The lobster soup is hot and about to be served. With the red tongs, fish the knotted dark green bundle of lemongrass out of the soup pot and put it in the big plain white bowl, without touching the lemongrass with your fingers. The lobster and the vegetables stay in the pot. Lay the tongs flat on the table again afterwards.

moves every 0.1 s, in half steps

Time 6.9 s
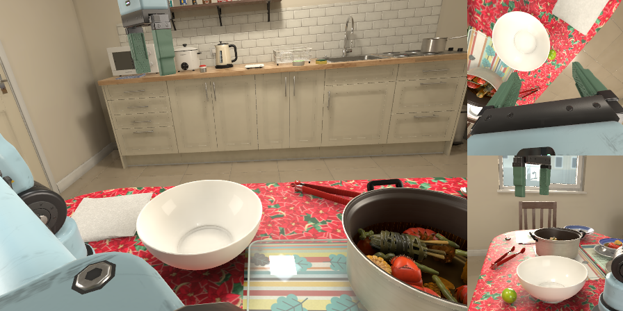C523 R460513384500600500434500575094

hold
R510506503500504500500
R529514507502512498500
R552526513504522496500
R572536519504530496496
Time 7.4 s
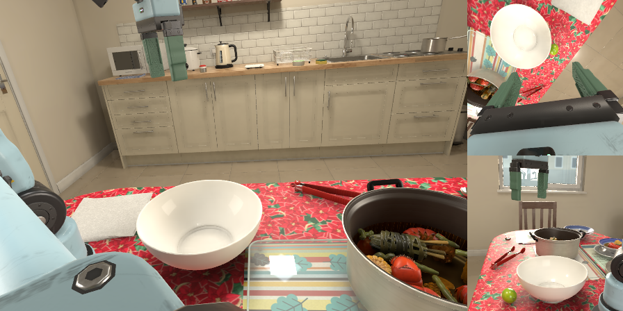C523 R467517386502600501442500582090

R585542521503534494500
R591546523503536494500
R593546523503536492500
R593546523503538492496
R593546523503538492500
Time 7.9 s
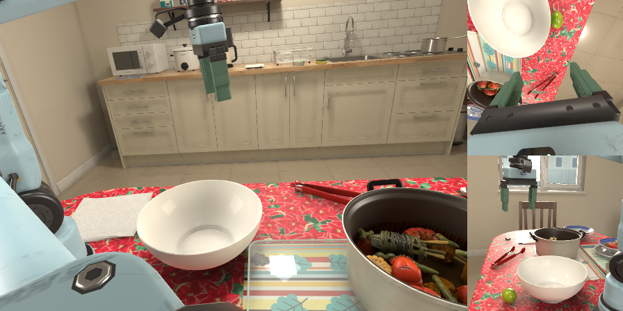C523 R491528391508600502472500596086

R593546523501536492500
R593546523501536492500
R591546521501538492497
R591548521501538490500
R591550521499536490497
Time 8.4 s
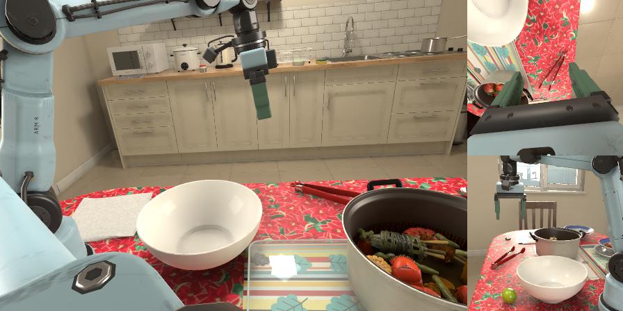C523 R512539397515599500502500600083

R589556521499536492500
R586562519499536492497
R582570518499536492500
R576576516499534492497
R570582515497534492500
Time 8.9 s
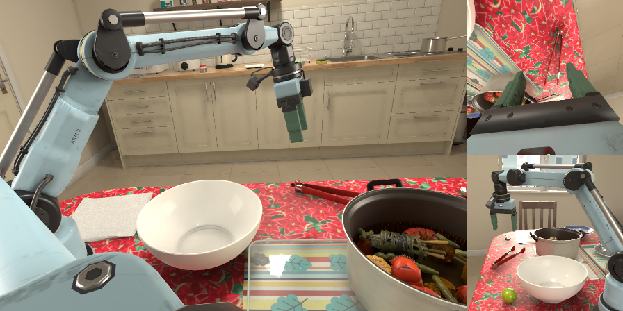C523 R536558402520598492536500593074

R566588513497532492497
R558590512497528494500
R549590511497526494500
R537576508498520496500
R527558505500514496500
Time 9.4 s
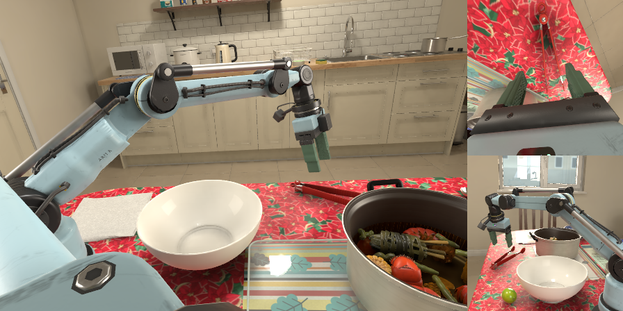C523 R548580405522596484557501582071

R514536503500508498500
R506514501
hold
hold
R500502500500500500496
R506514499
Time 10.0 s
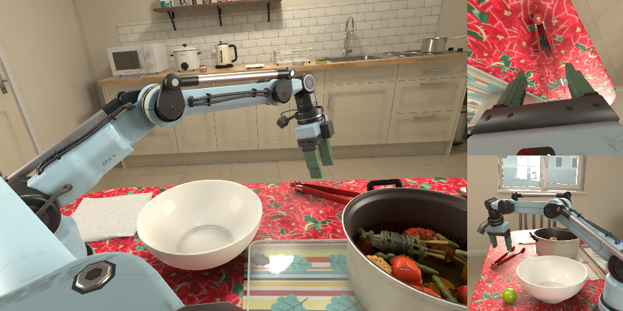C523 R550583405522596484559500581071

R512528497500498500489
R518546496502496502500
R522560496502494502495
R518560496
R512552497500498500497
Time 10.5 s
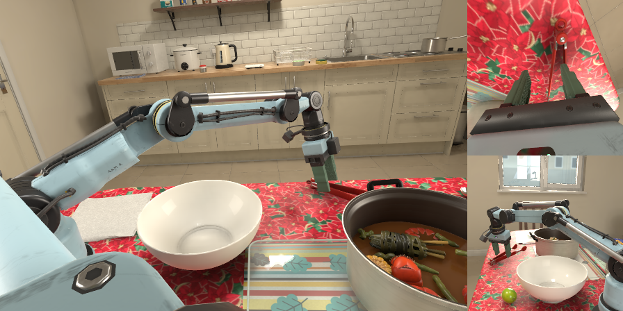C523 R554595404522596485556500583055

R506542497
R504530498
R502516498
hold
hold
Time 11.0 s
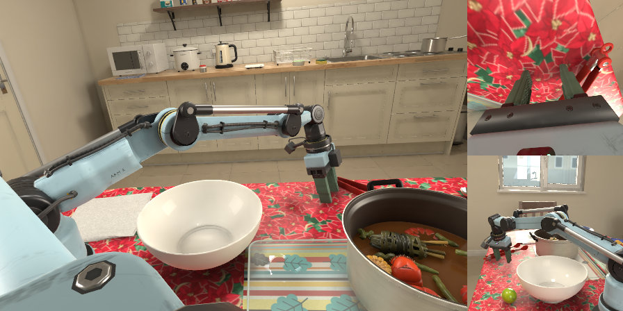C523 R555602403522596485556500583052

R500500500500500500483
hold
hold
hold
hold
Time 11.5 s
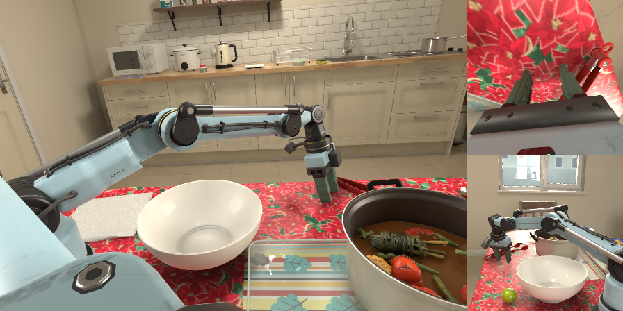C523 R555602403522596485556500583044

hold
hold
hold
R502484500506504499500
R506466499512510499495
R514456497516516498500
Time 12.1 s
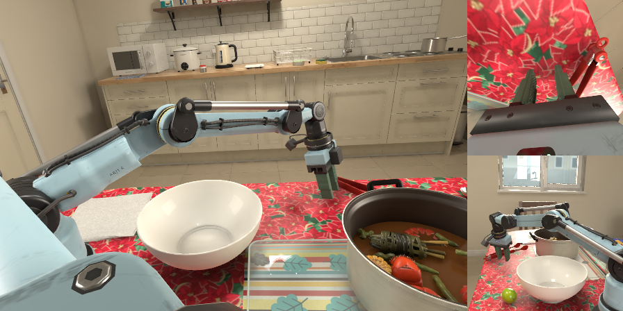C523 R555599403522597487557498582035

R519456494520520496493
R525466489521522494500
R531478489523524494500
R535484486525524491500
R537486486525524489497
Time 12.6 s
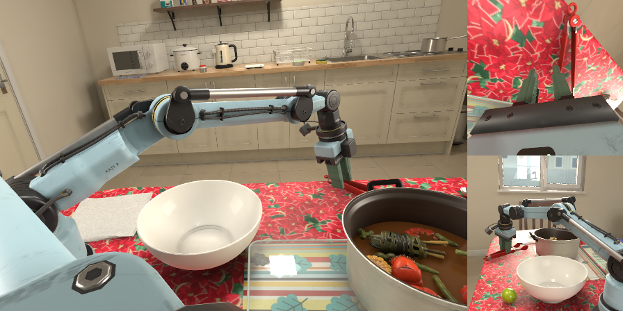C523 R562590401526597503573479566028

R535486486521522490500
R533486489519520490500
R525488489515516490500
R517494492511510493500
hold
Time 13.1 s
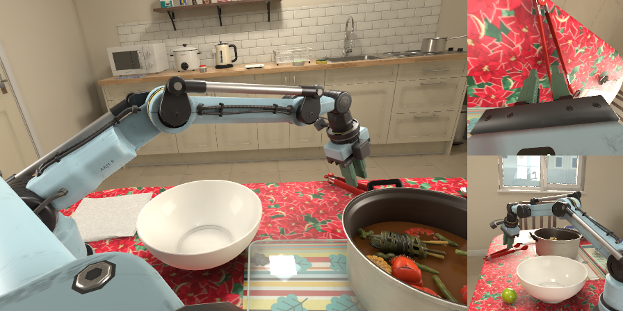C523 R569588398534593513579464549025

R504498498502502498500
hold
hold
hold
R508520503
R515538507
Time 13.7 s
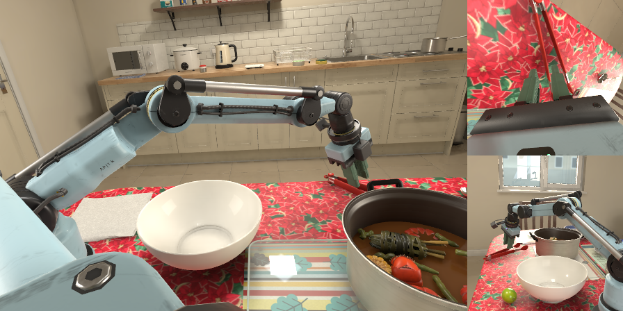C523 R570589398535593513579463548025

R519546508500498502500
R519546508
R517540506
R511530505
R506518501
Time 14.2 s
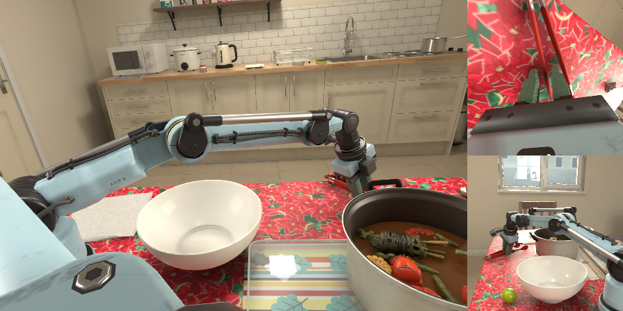C523 R575599400534593514579463549025

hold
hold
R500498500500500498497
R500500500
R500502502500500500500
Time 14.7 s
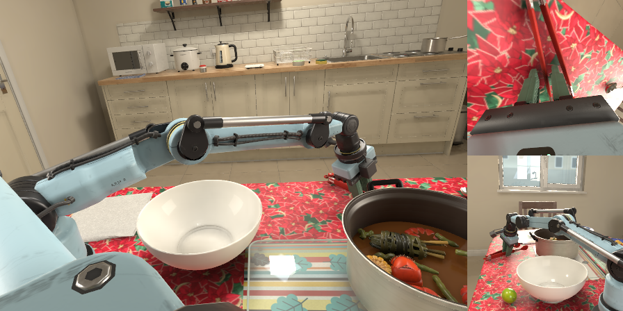C523 R575600400535593513579463549025

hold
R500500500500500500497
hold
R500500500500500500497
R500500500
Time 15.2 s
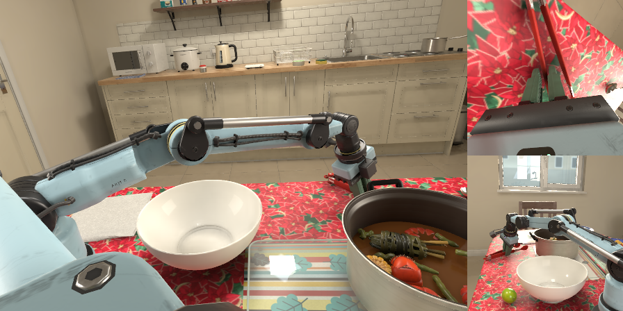C523 R575600400535593513579463549016

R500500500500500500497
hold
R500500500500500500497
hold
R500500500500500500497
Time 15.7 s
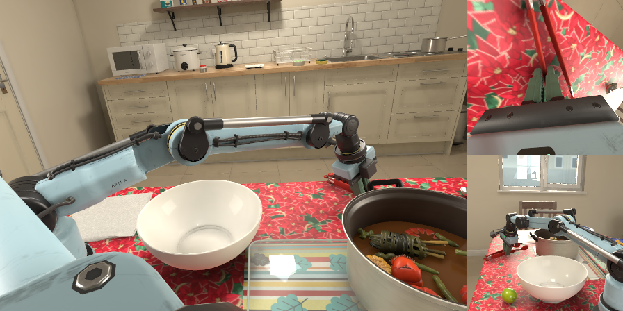C523 R575600400535593514579463549010

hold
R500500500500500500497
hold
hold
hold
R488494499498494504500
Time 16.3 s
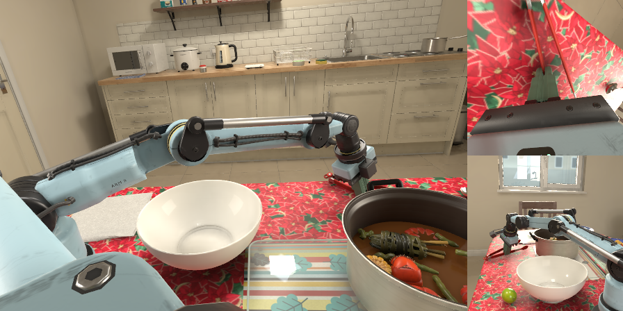C523 R575600400535593514579463549003

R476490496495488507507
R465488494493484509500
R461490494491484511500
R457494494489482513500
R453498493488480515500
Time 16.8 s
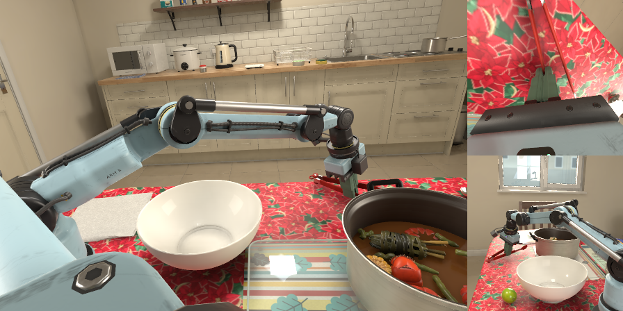C523 R565598399524597511574475563003

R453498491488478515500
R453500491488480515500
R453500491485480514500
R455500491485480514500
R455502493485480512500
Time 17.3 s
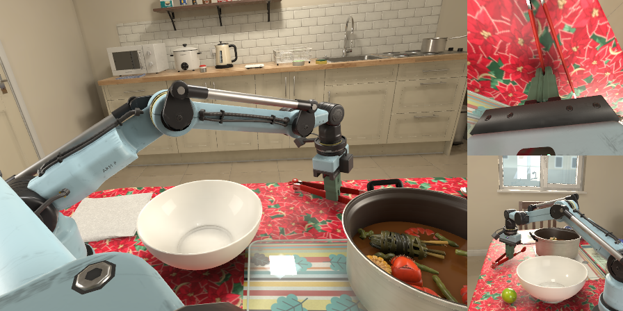C523 R553598396510599502563492577004

R459504492487482509500
R465508494491484507500
R473510495492488505520
R486508497496492502500
hold
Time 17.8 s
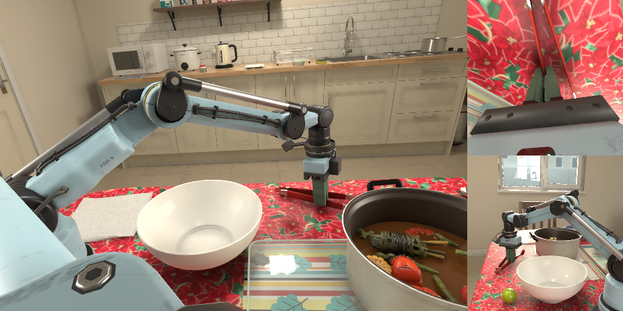C523 R547600395506600496554500584007

hold
hold
hold
R500498500
R500486500
R498468500500500500512
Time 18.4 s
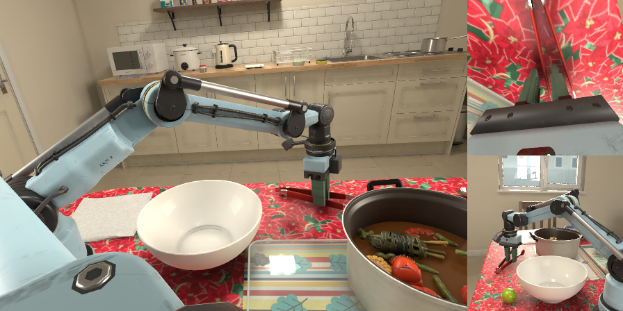C523 R546598395506600496554500584024

R495452507500498500500
R489444515498496498536
R479446528498490496500
R470456537498486496540
R471468535498486496534
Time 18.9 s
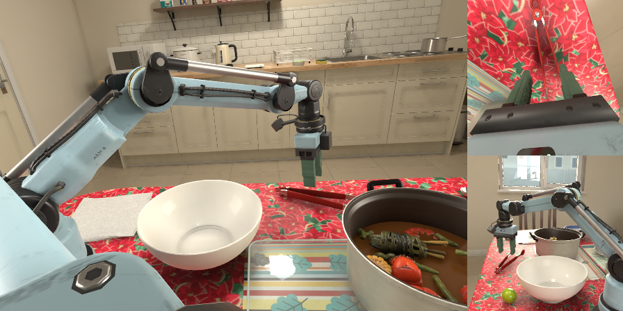C523 R542586400508600495549500587050

R481478526500490498500
R491488513
hold
hold
hold
R504514498500500500497
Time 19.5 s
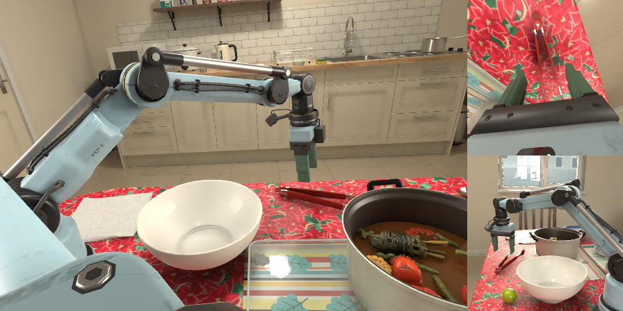C523 R540583403509600496545500589070

R510530495
R515550492
R519560492498500500488
R517560492
R512552495500500498497
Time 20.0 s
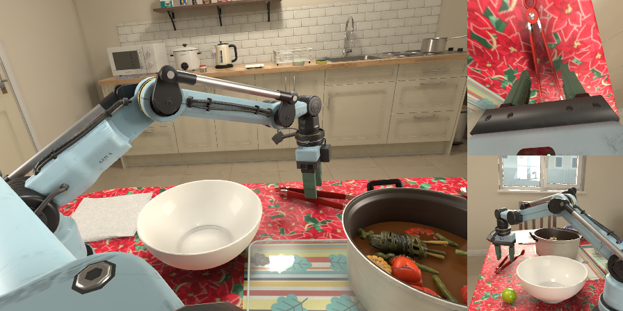C523 R544597401509599495545501589052

R506540497
R504530500
R502516500
R500506500
hold
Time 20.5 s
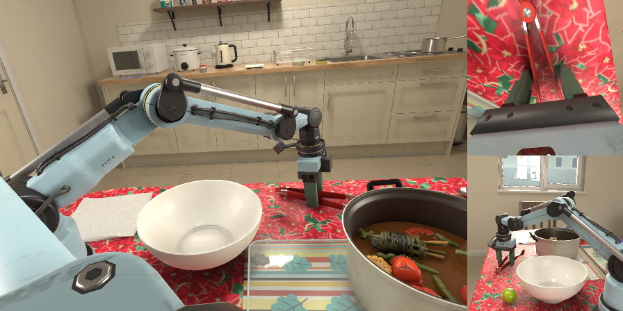C523 R544602401510599495545500589052

R500500500500500502483
R500500500
R500500500500500500500
hold
hold
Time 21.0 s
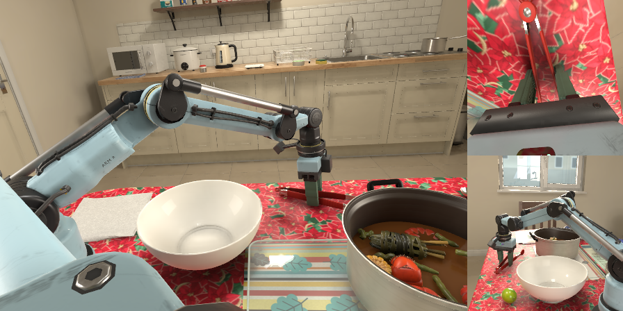C523 R544602401509599495545500589035

hold
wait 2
R498480500
R496456502500498498500
R494434503
R494422503498498496500
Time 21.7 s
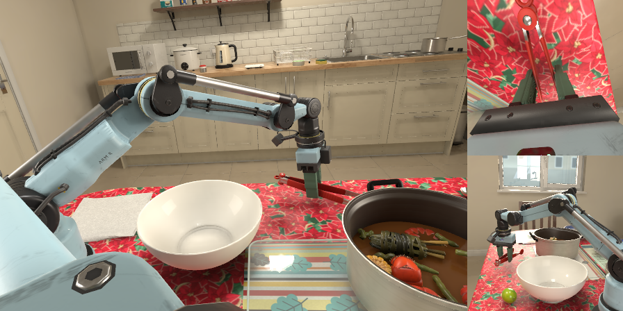C523 R544595402510599495544500590036

R492416503498498496500
R490412503498498496500
R488408501497498494500
R484404502495496492500
R480398502495496490500
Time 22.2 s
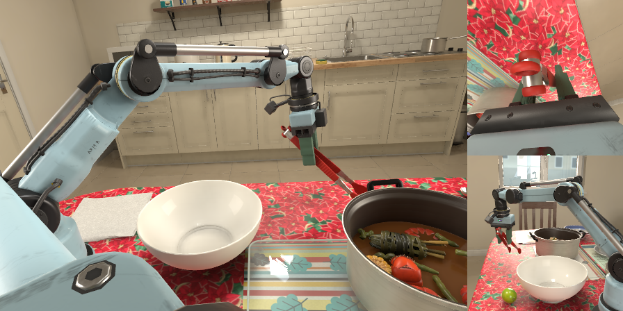C523 R541574402514599493542500591036

R478394500495496488500
R478392496495496486500
R477394488495496486500
R483402468495494486500
R488416443495490488500
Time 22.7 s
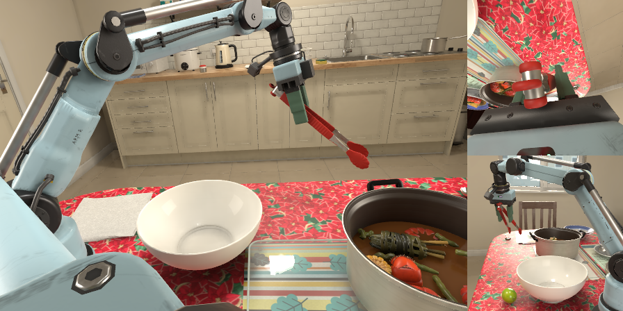C523 R535544399526596489538500592036

R500446418497488492500
R508472401498488496500
R513490392500488496500
R513498392500488496500
R515500392498488498500
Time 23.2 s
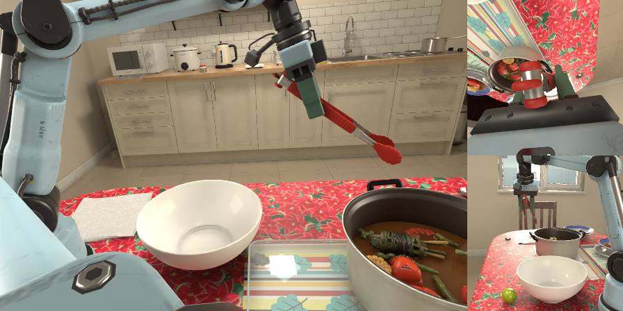C523 R537537375532595492528499596036

R515500392498488498500
R515500394498488498500
R514502402498490498500
R510502423498492498500
R506500445500494498500
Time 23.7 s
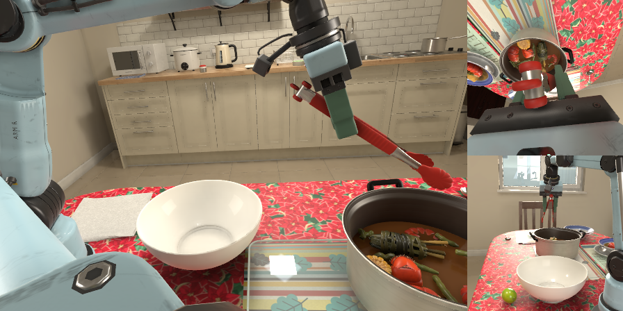C523 R541537350533594494518500598036

R503500472
hold
hold
hold
hold
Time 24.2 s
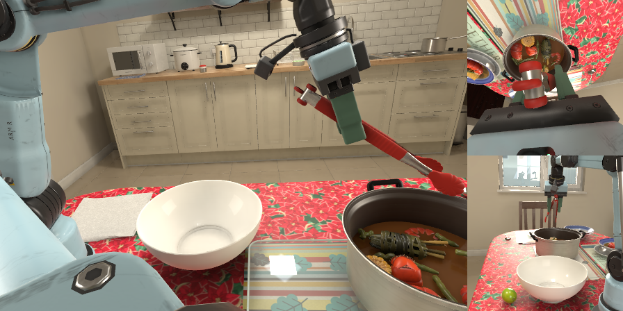C523 R541537346534594494517500599036

hold
R501506506499502506500
R499514510495502515500
R496522517494502523500
R494528521495504527500
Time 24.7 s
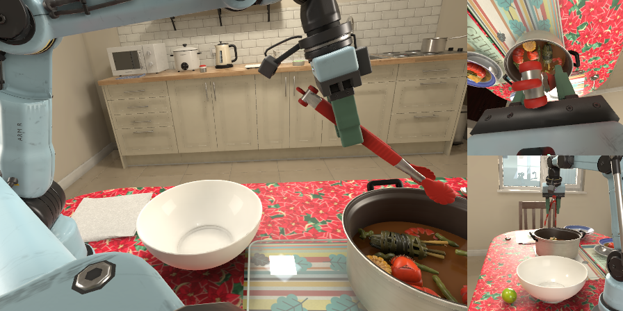C523 R541539347527596492517503598036

R494532523495504531500
R496532521495504531500
R498536516496504524500
R499538512498504518500
R501536506499502512500
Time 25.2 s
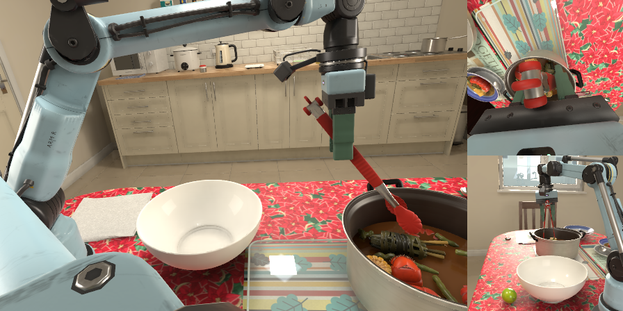C523 R540549352501599488520512597036

R500530502
R502526498500500502500
R502522498500500502500
R502514498
hold
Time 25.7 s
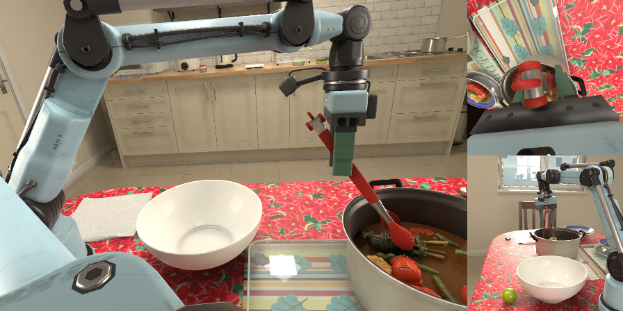C523 R540556352497599488519513597036

hold
hold
R500498500500500500490
R500500500500500500490
R500500500500500500490
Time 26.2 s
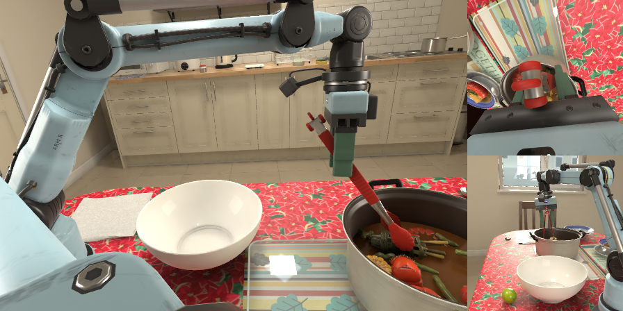C523 R540556352497599488519512597035

hold
R500500502500500500490
R500500502500500500490
R500500500500500500490
hold
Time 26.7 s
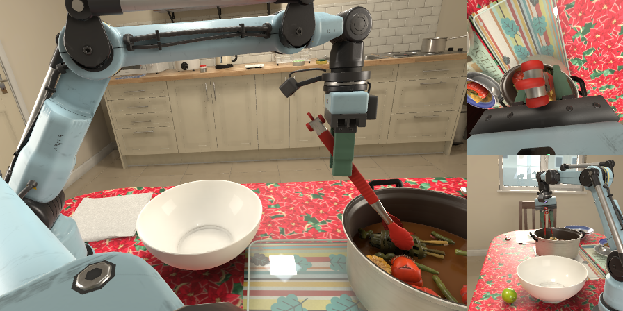C523 R540556352497599487520513597030

hold
hold
hold
hold
R500482500
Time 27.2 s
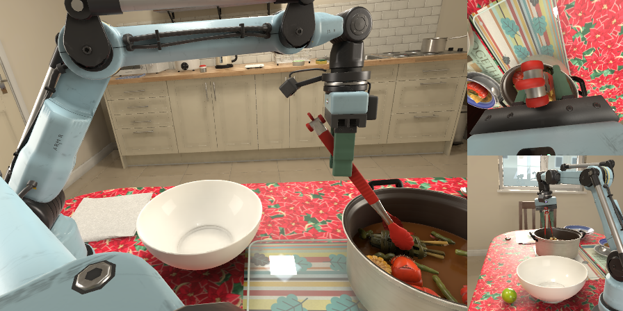C523 R540556352497599488520513597030

R500466500
R500458500
R500456500
R496450500502500498500
R490442497506500495500
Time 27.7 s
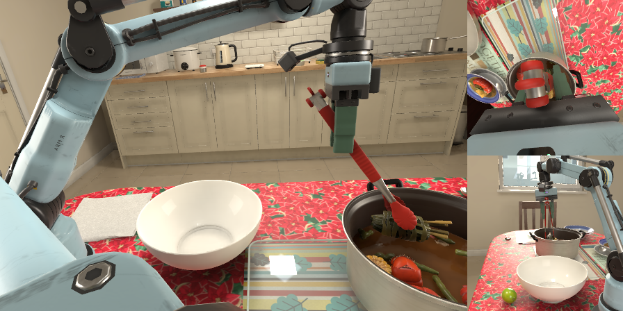C523 R539544352498599489519512597030

R475428494509500489500
R465422492512500485500
R467434491512500485500
R475452493509500489500
R486474497
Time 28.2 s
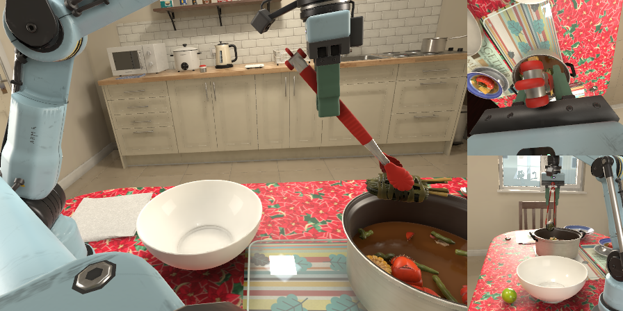C523 R532528351508600498520501598030

R494490499502500498500
R500498500
hold
hold
hold
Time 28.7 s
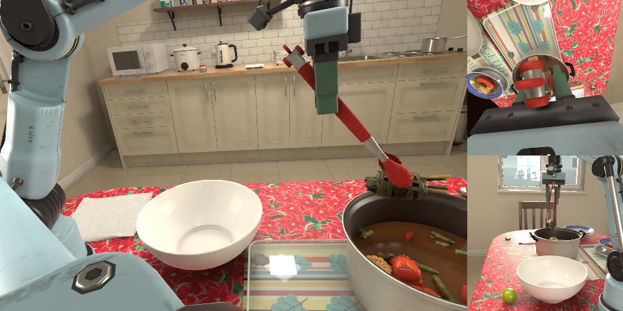C523 R532528351508600498520500598030

R479500506
R453498511500500500500
R425498518500500502500
R408498522
R396500525500502502500
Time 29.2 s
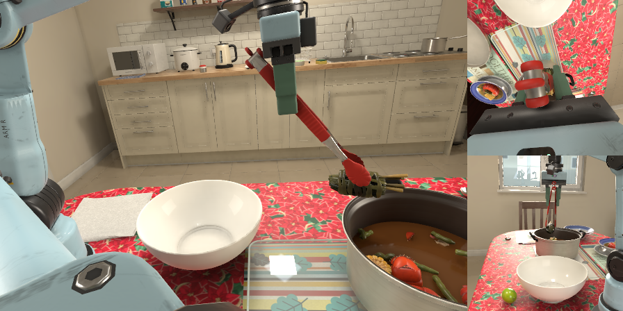C523 R518528354508600499520500598030

R392498525500502502500
R390498527
R388498528500500504500
R388498526
R390498525500502502500
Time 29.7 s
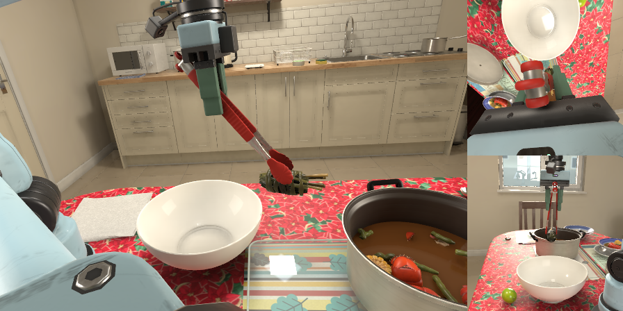C523 R487528361506600498521500598030

R390500525502502502500
R390502527502502504500
R392510527
R394524525
R406546522500500502500
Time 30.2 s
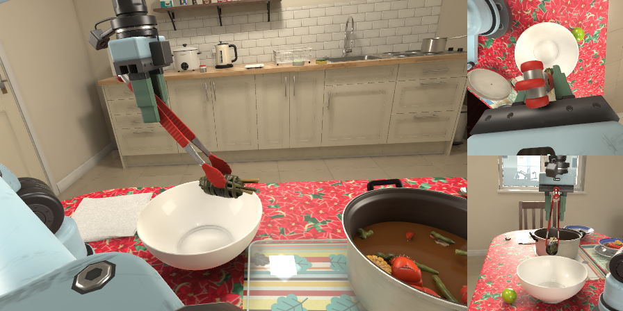C523 R460532367505600499522500597030

R421568518
R441588514
R461598510
R475594507
R482582504
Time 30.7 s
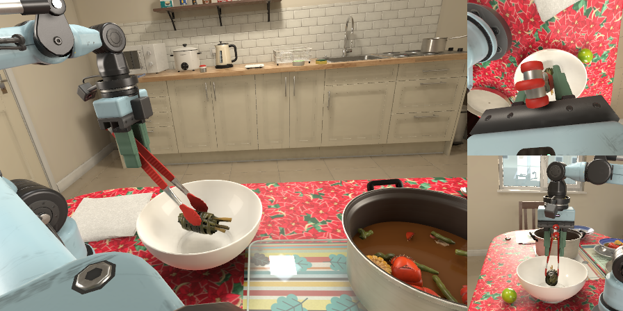C523 R448555370504600499522500597030

R490562503
R496544502
R500522500
hold
R500500500500500502500
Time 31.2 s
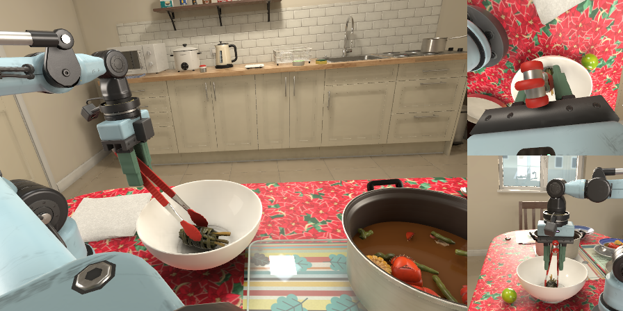C523 R447563370504600499522500597030

hold
R500500500
R500500500500500500509
hold
hold
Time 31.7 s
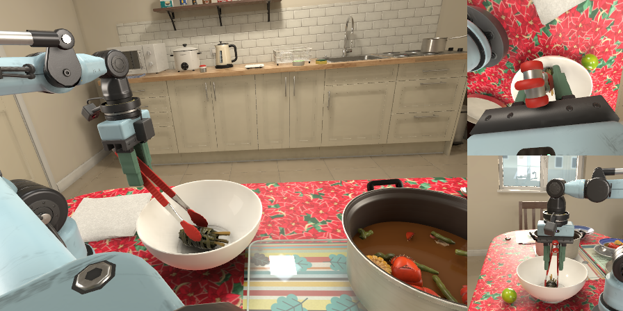C523 R447563370503600499522500597030

hold
R500502500500500500509
R500502500500500500509
R500492500500500500509
R500476500500500500509
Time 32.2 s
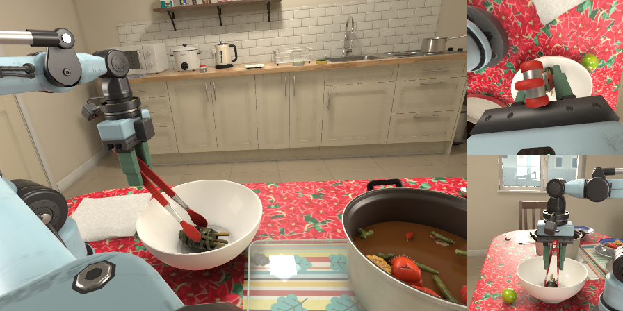C523 R447562370503600499522500597031

R502456500
R506438499500500498509
R510428499
R514422497500500498509
R514430497
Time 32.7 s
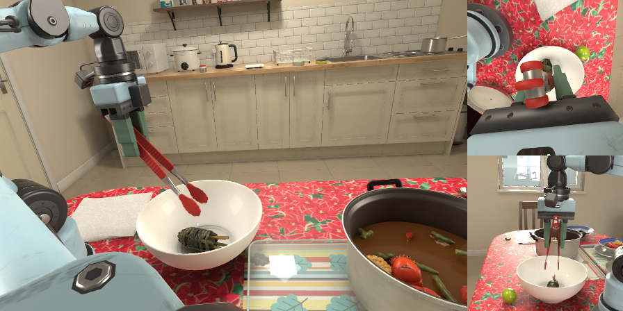C523 R449545370504600499522500597031

R510448497500500498509
R506470499
R504486500500500498509
hold
R500500500500500500509
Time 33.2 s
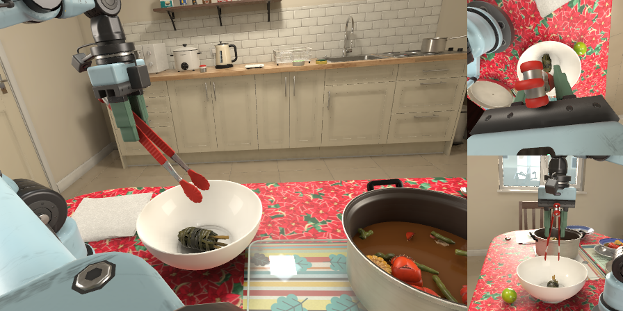C523 R450539370505600499522500597032

hold
R502500502
R521500508500502498500
R542500516500504496500
R567502527497506494500
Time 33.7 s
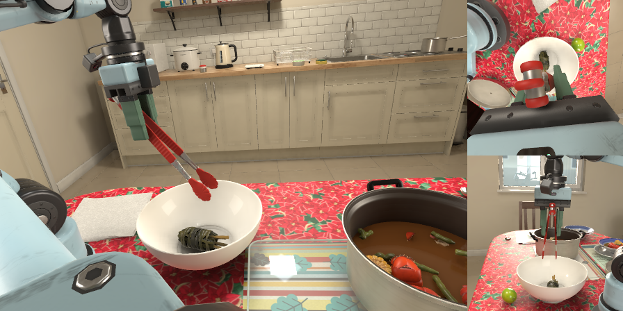C523 R456540372506600499524500597032

R586504535497506492500
R599504540497508492500
R603502540499508490500
R603502542499508490500
R603504544497506490500
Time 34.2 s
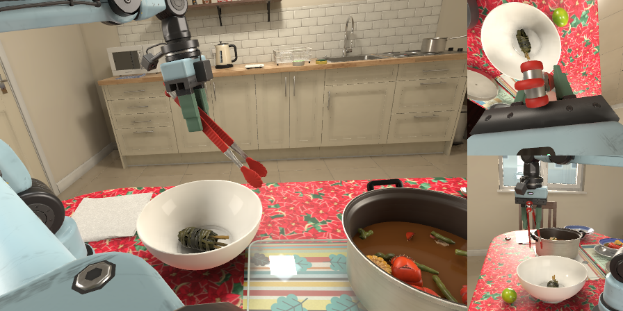C523 R481541382512599496531500595032

R603504542497508490500
R605504542497508490500
R603502542497508492500
R601502542497508492500
R603504542499508490500
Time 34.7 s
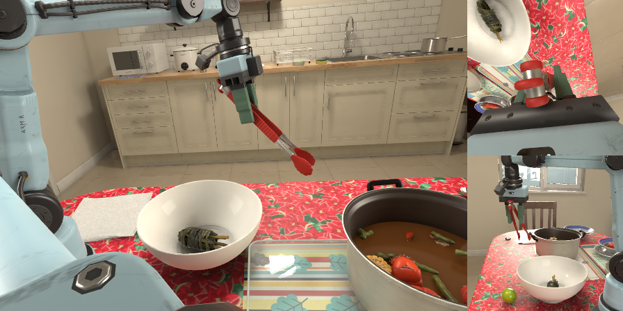C523 R508542393518598492537501593031

R603506542499508490500
R601510540497506492500
R601518540497506492500
R594534535499506494500
R587552529500506498500
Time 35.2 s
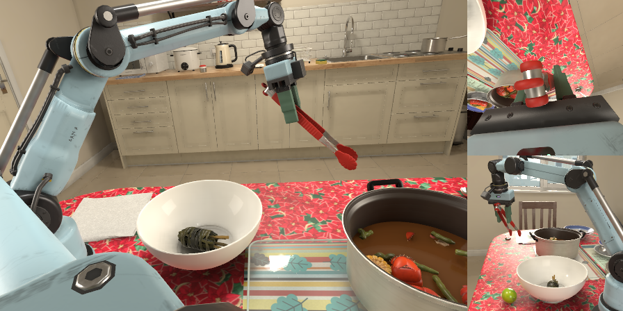C523 R533548403522597489543500590031

R571574521
R553588511502500502500
R535590506504500504500
R524586504505500506500
R514580503503500506500
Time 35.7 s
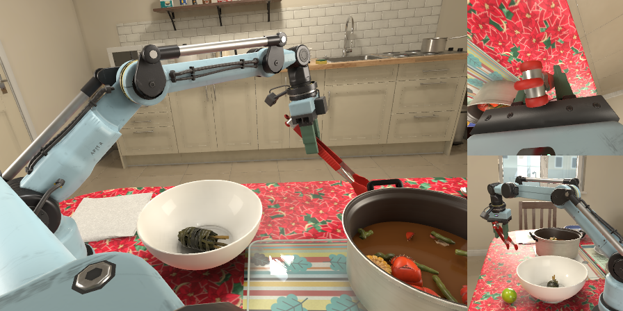C523 R544570405519598491544500590031

R508574501503500506500
R504572502503500506500
R506570499503500506500
R506572499503500506500
R506570499
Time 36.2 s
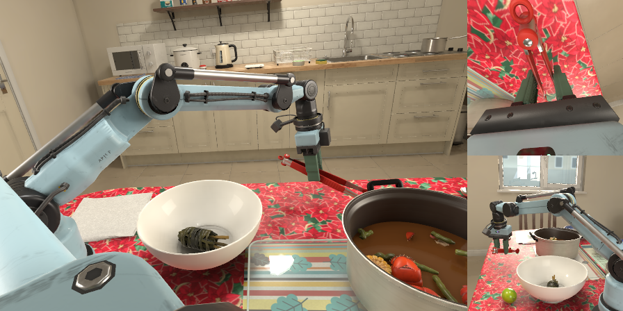C523 R546589405514599493544500590031

R504564500500500504500
R502558502
R502546502502500502500
R500532500
R500516500
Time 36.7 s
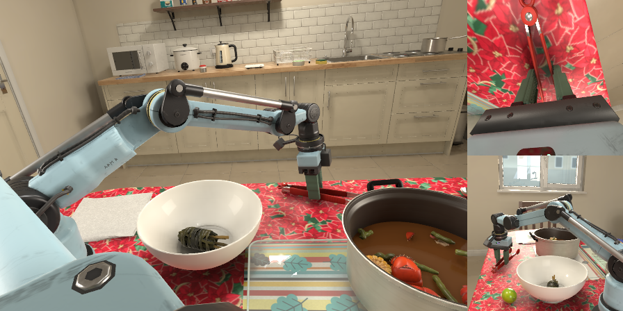C523 R546601405513599494543499590032

hold
hold
R500502500
hold
R500502500500500502540
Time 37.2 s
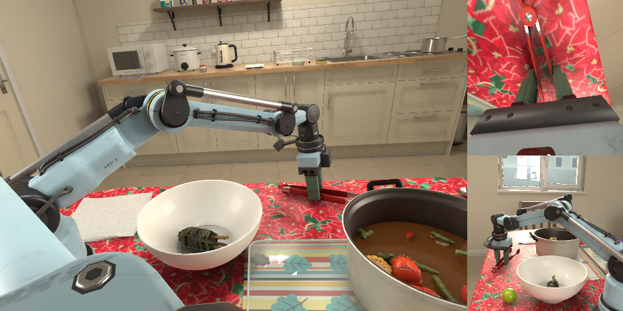C523 R546601405513599494544500590031

R500502500500500502540
R500502500500500500540
R500502500500500500540
R500500500500500500540
R500498500500500500527
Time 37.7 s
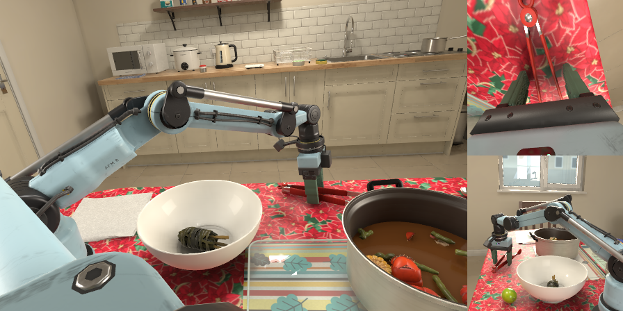C523 R546601405512599494544500590070

hold
hold
R496492502500500500504
R492474505
R489452507500500500505
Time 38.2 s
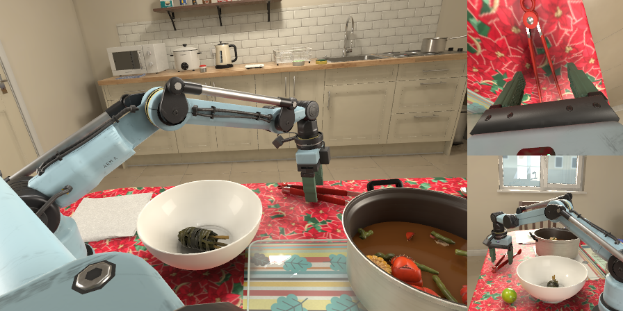C523 R545598406512599494544500590083

R483430508
R479418510500500500505
R477410510
R477410510500500500504
R477414510
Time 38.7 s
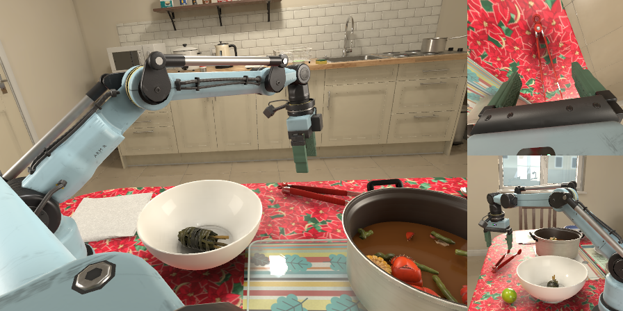C523 R540576408512599494544500590092

R481428510
R487448507
R492468505
R496486502
hold
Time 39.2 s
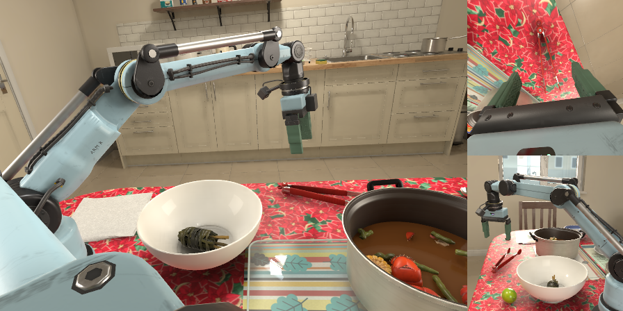C523 R537566410512599494544500590092

hold
hold
hold
hold
hold
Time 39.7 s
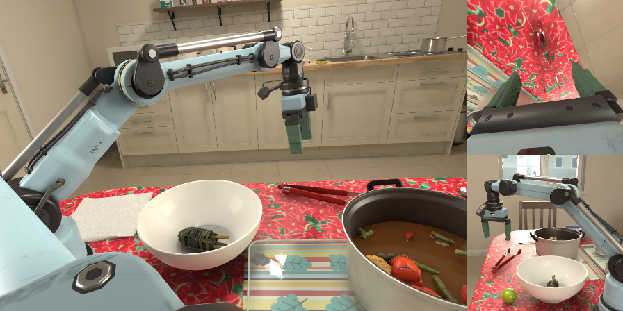C523 R537566410512599494544500590092

hold
hold
hold
hold
hold
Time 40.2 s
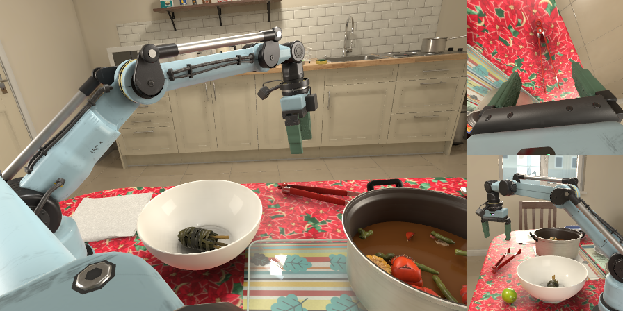C523 R537566410512599494544500590092

hold
hold
hold
hold
hold
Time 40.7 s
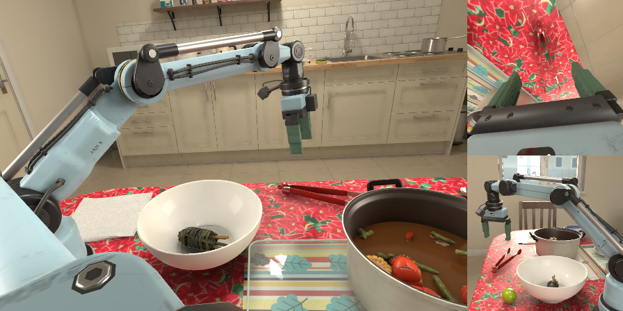C523 R537566410512599494544500590092

done
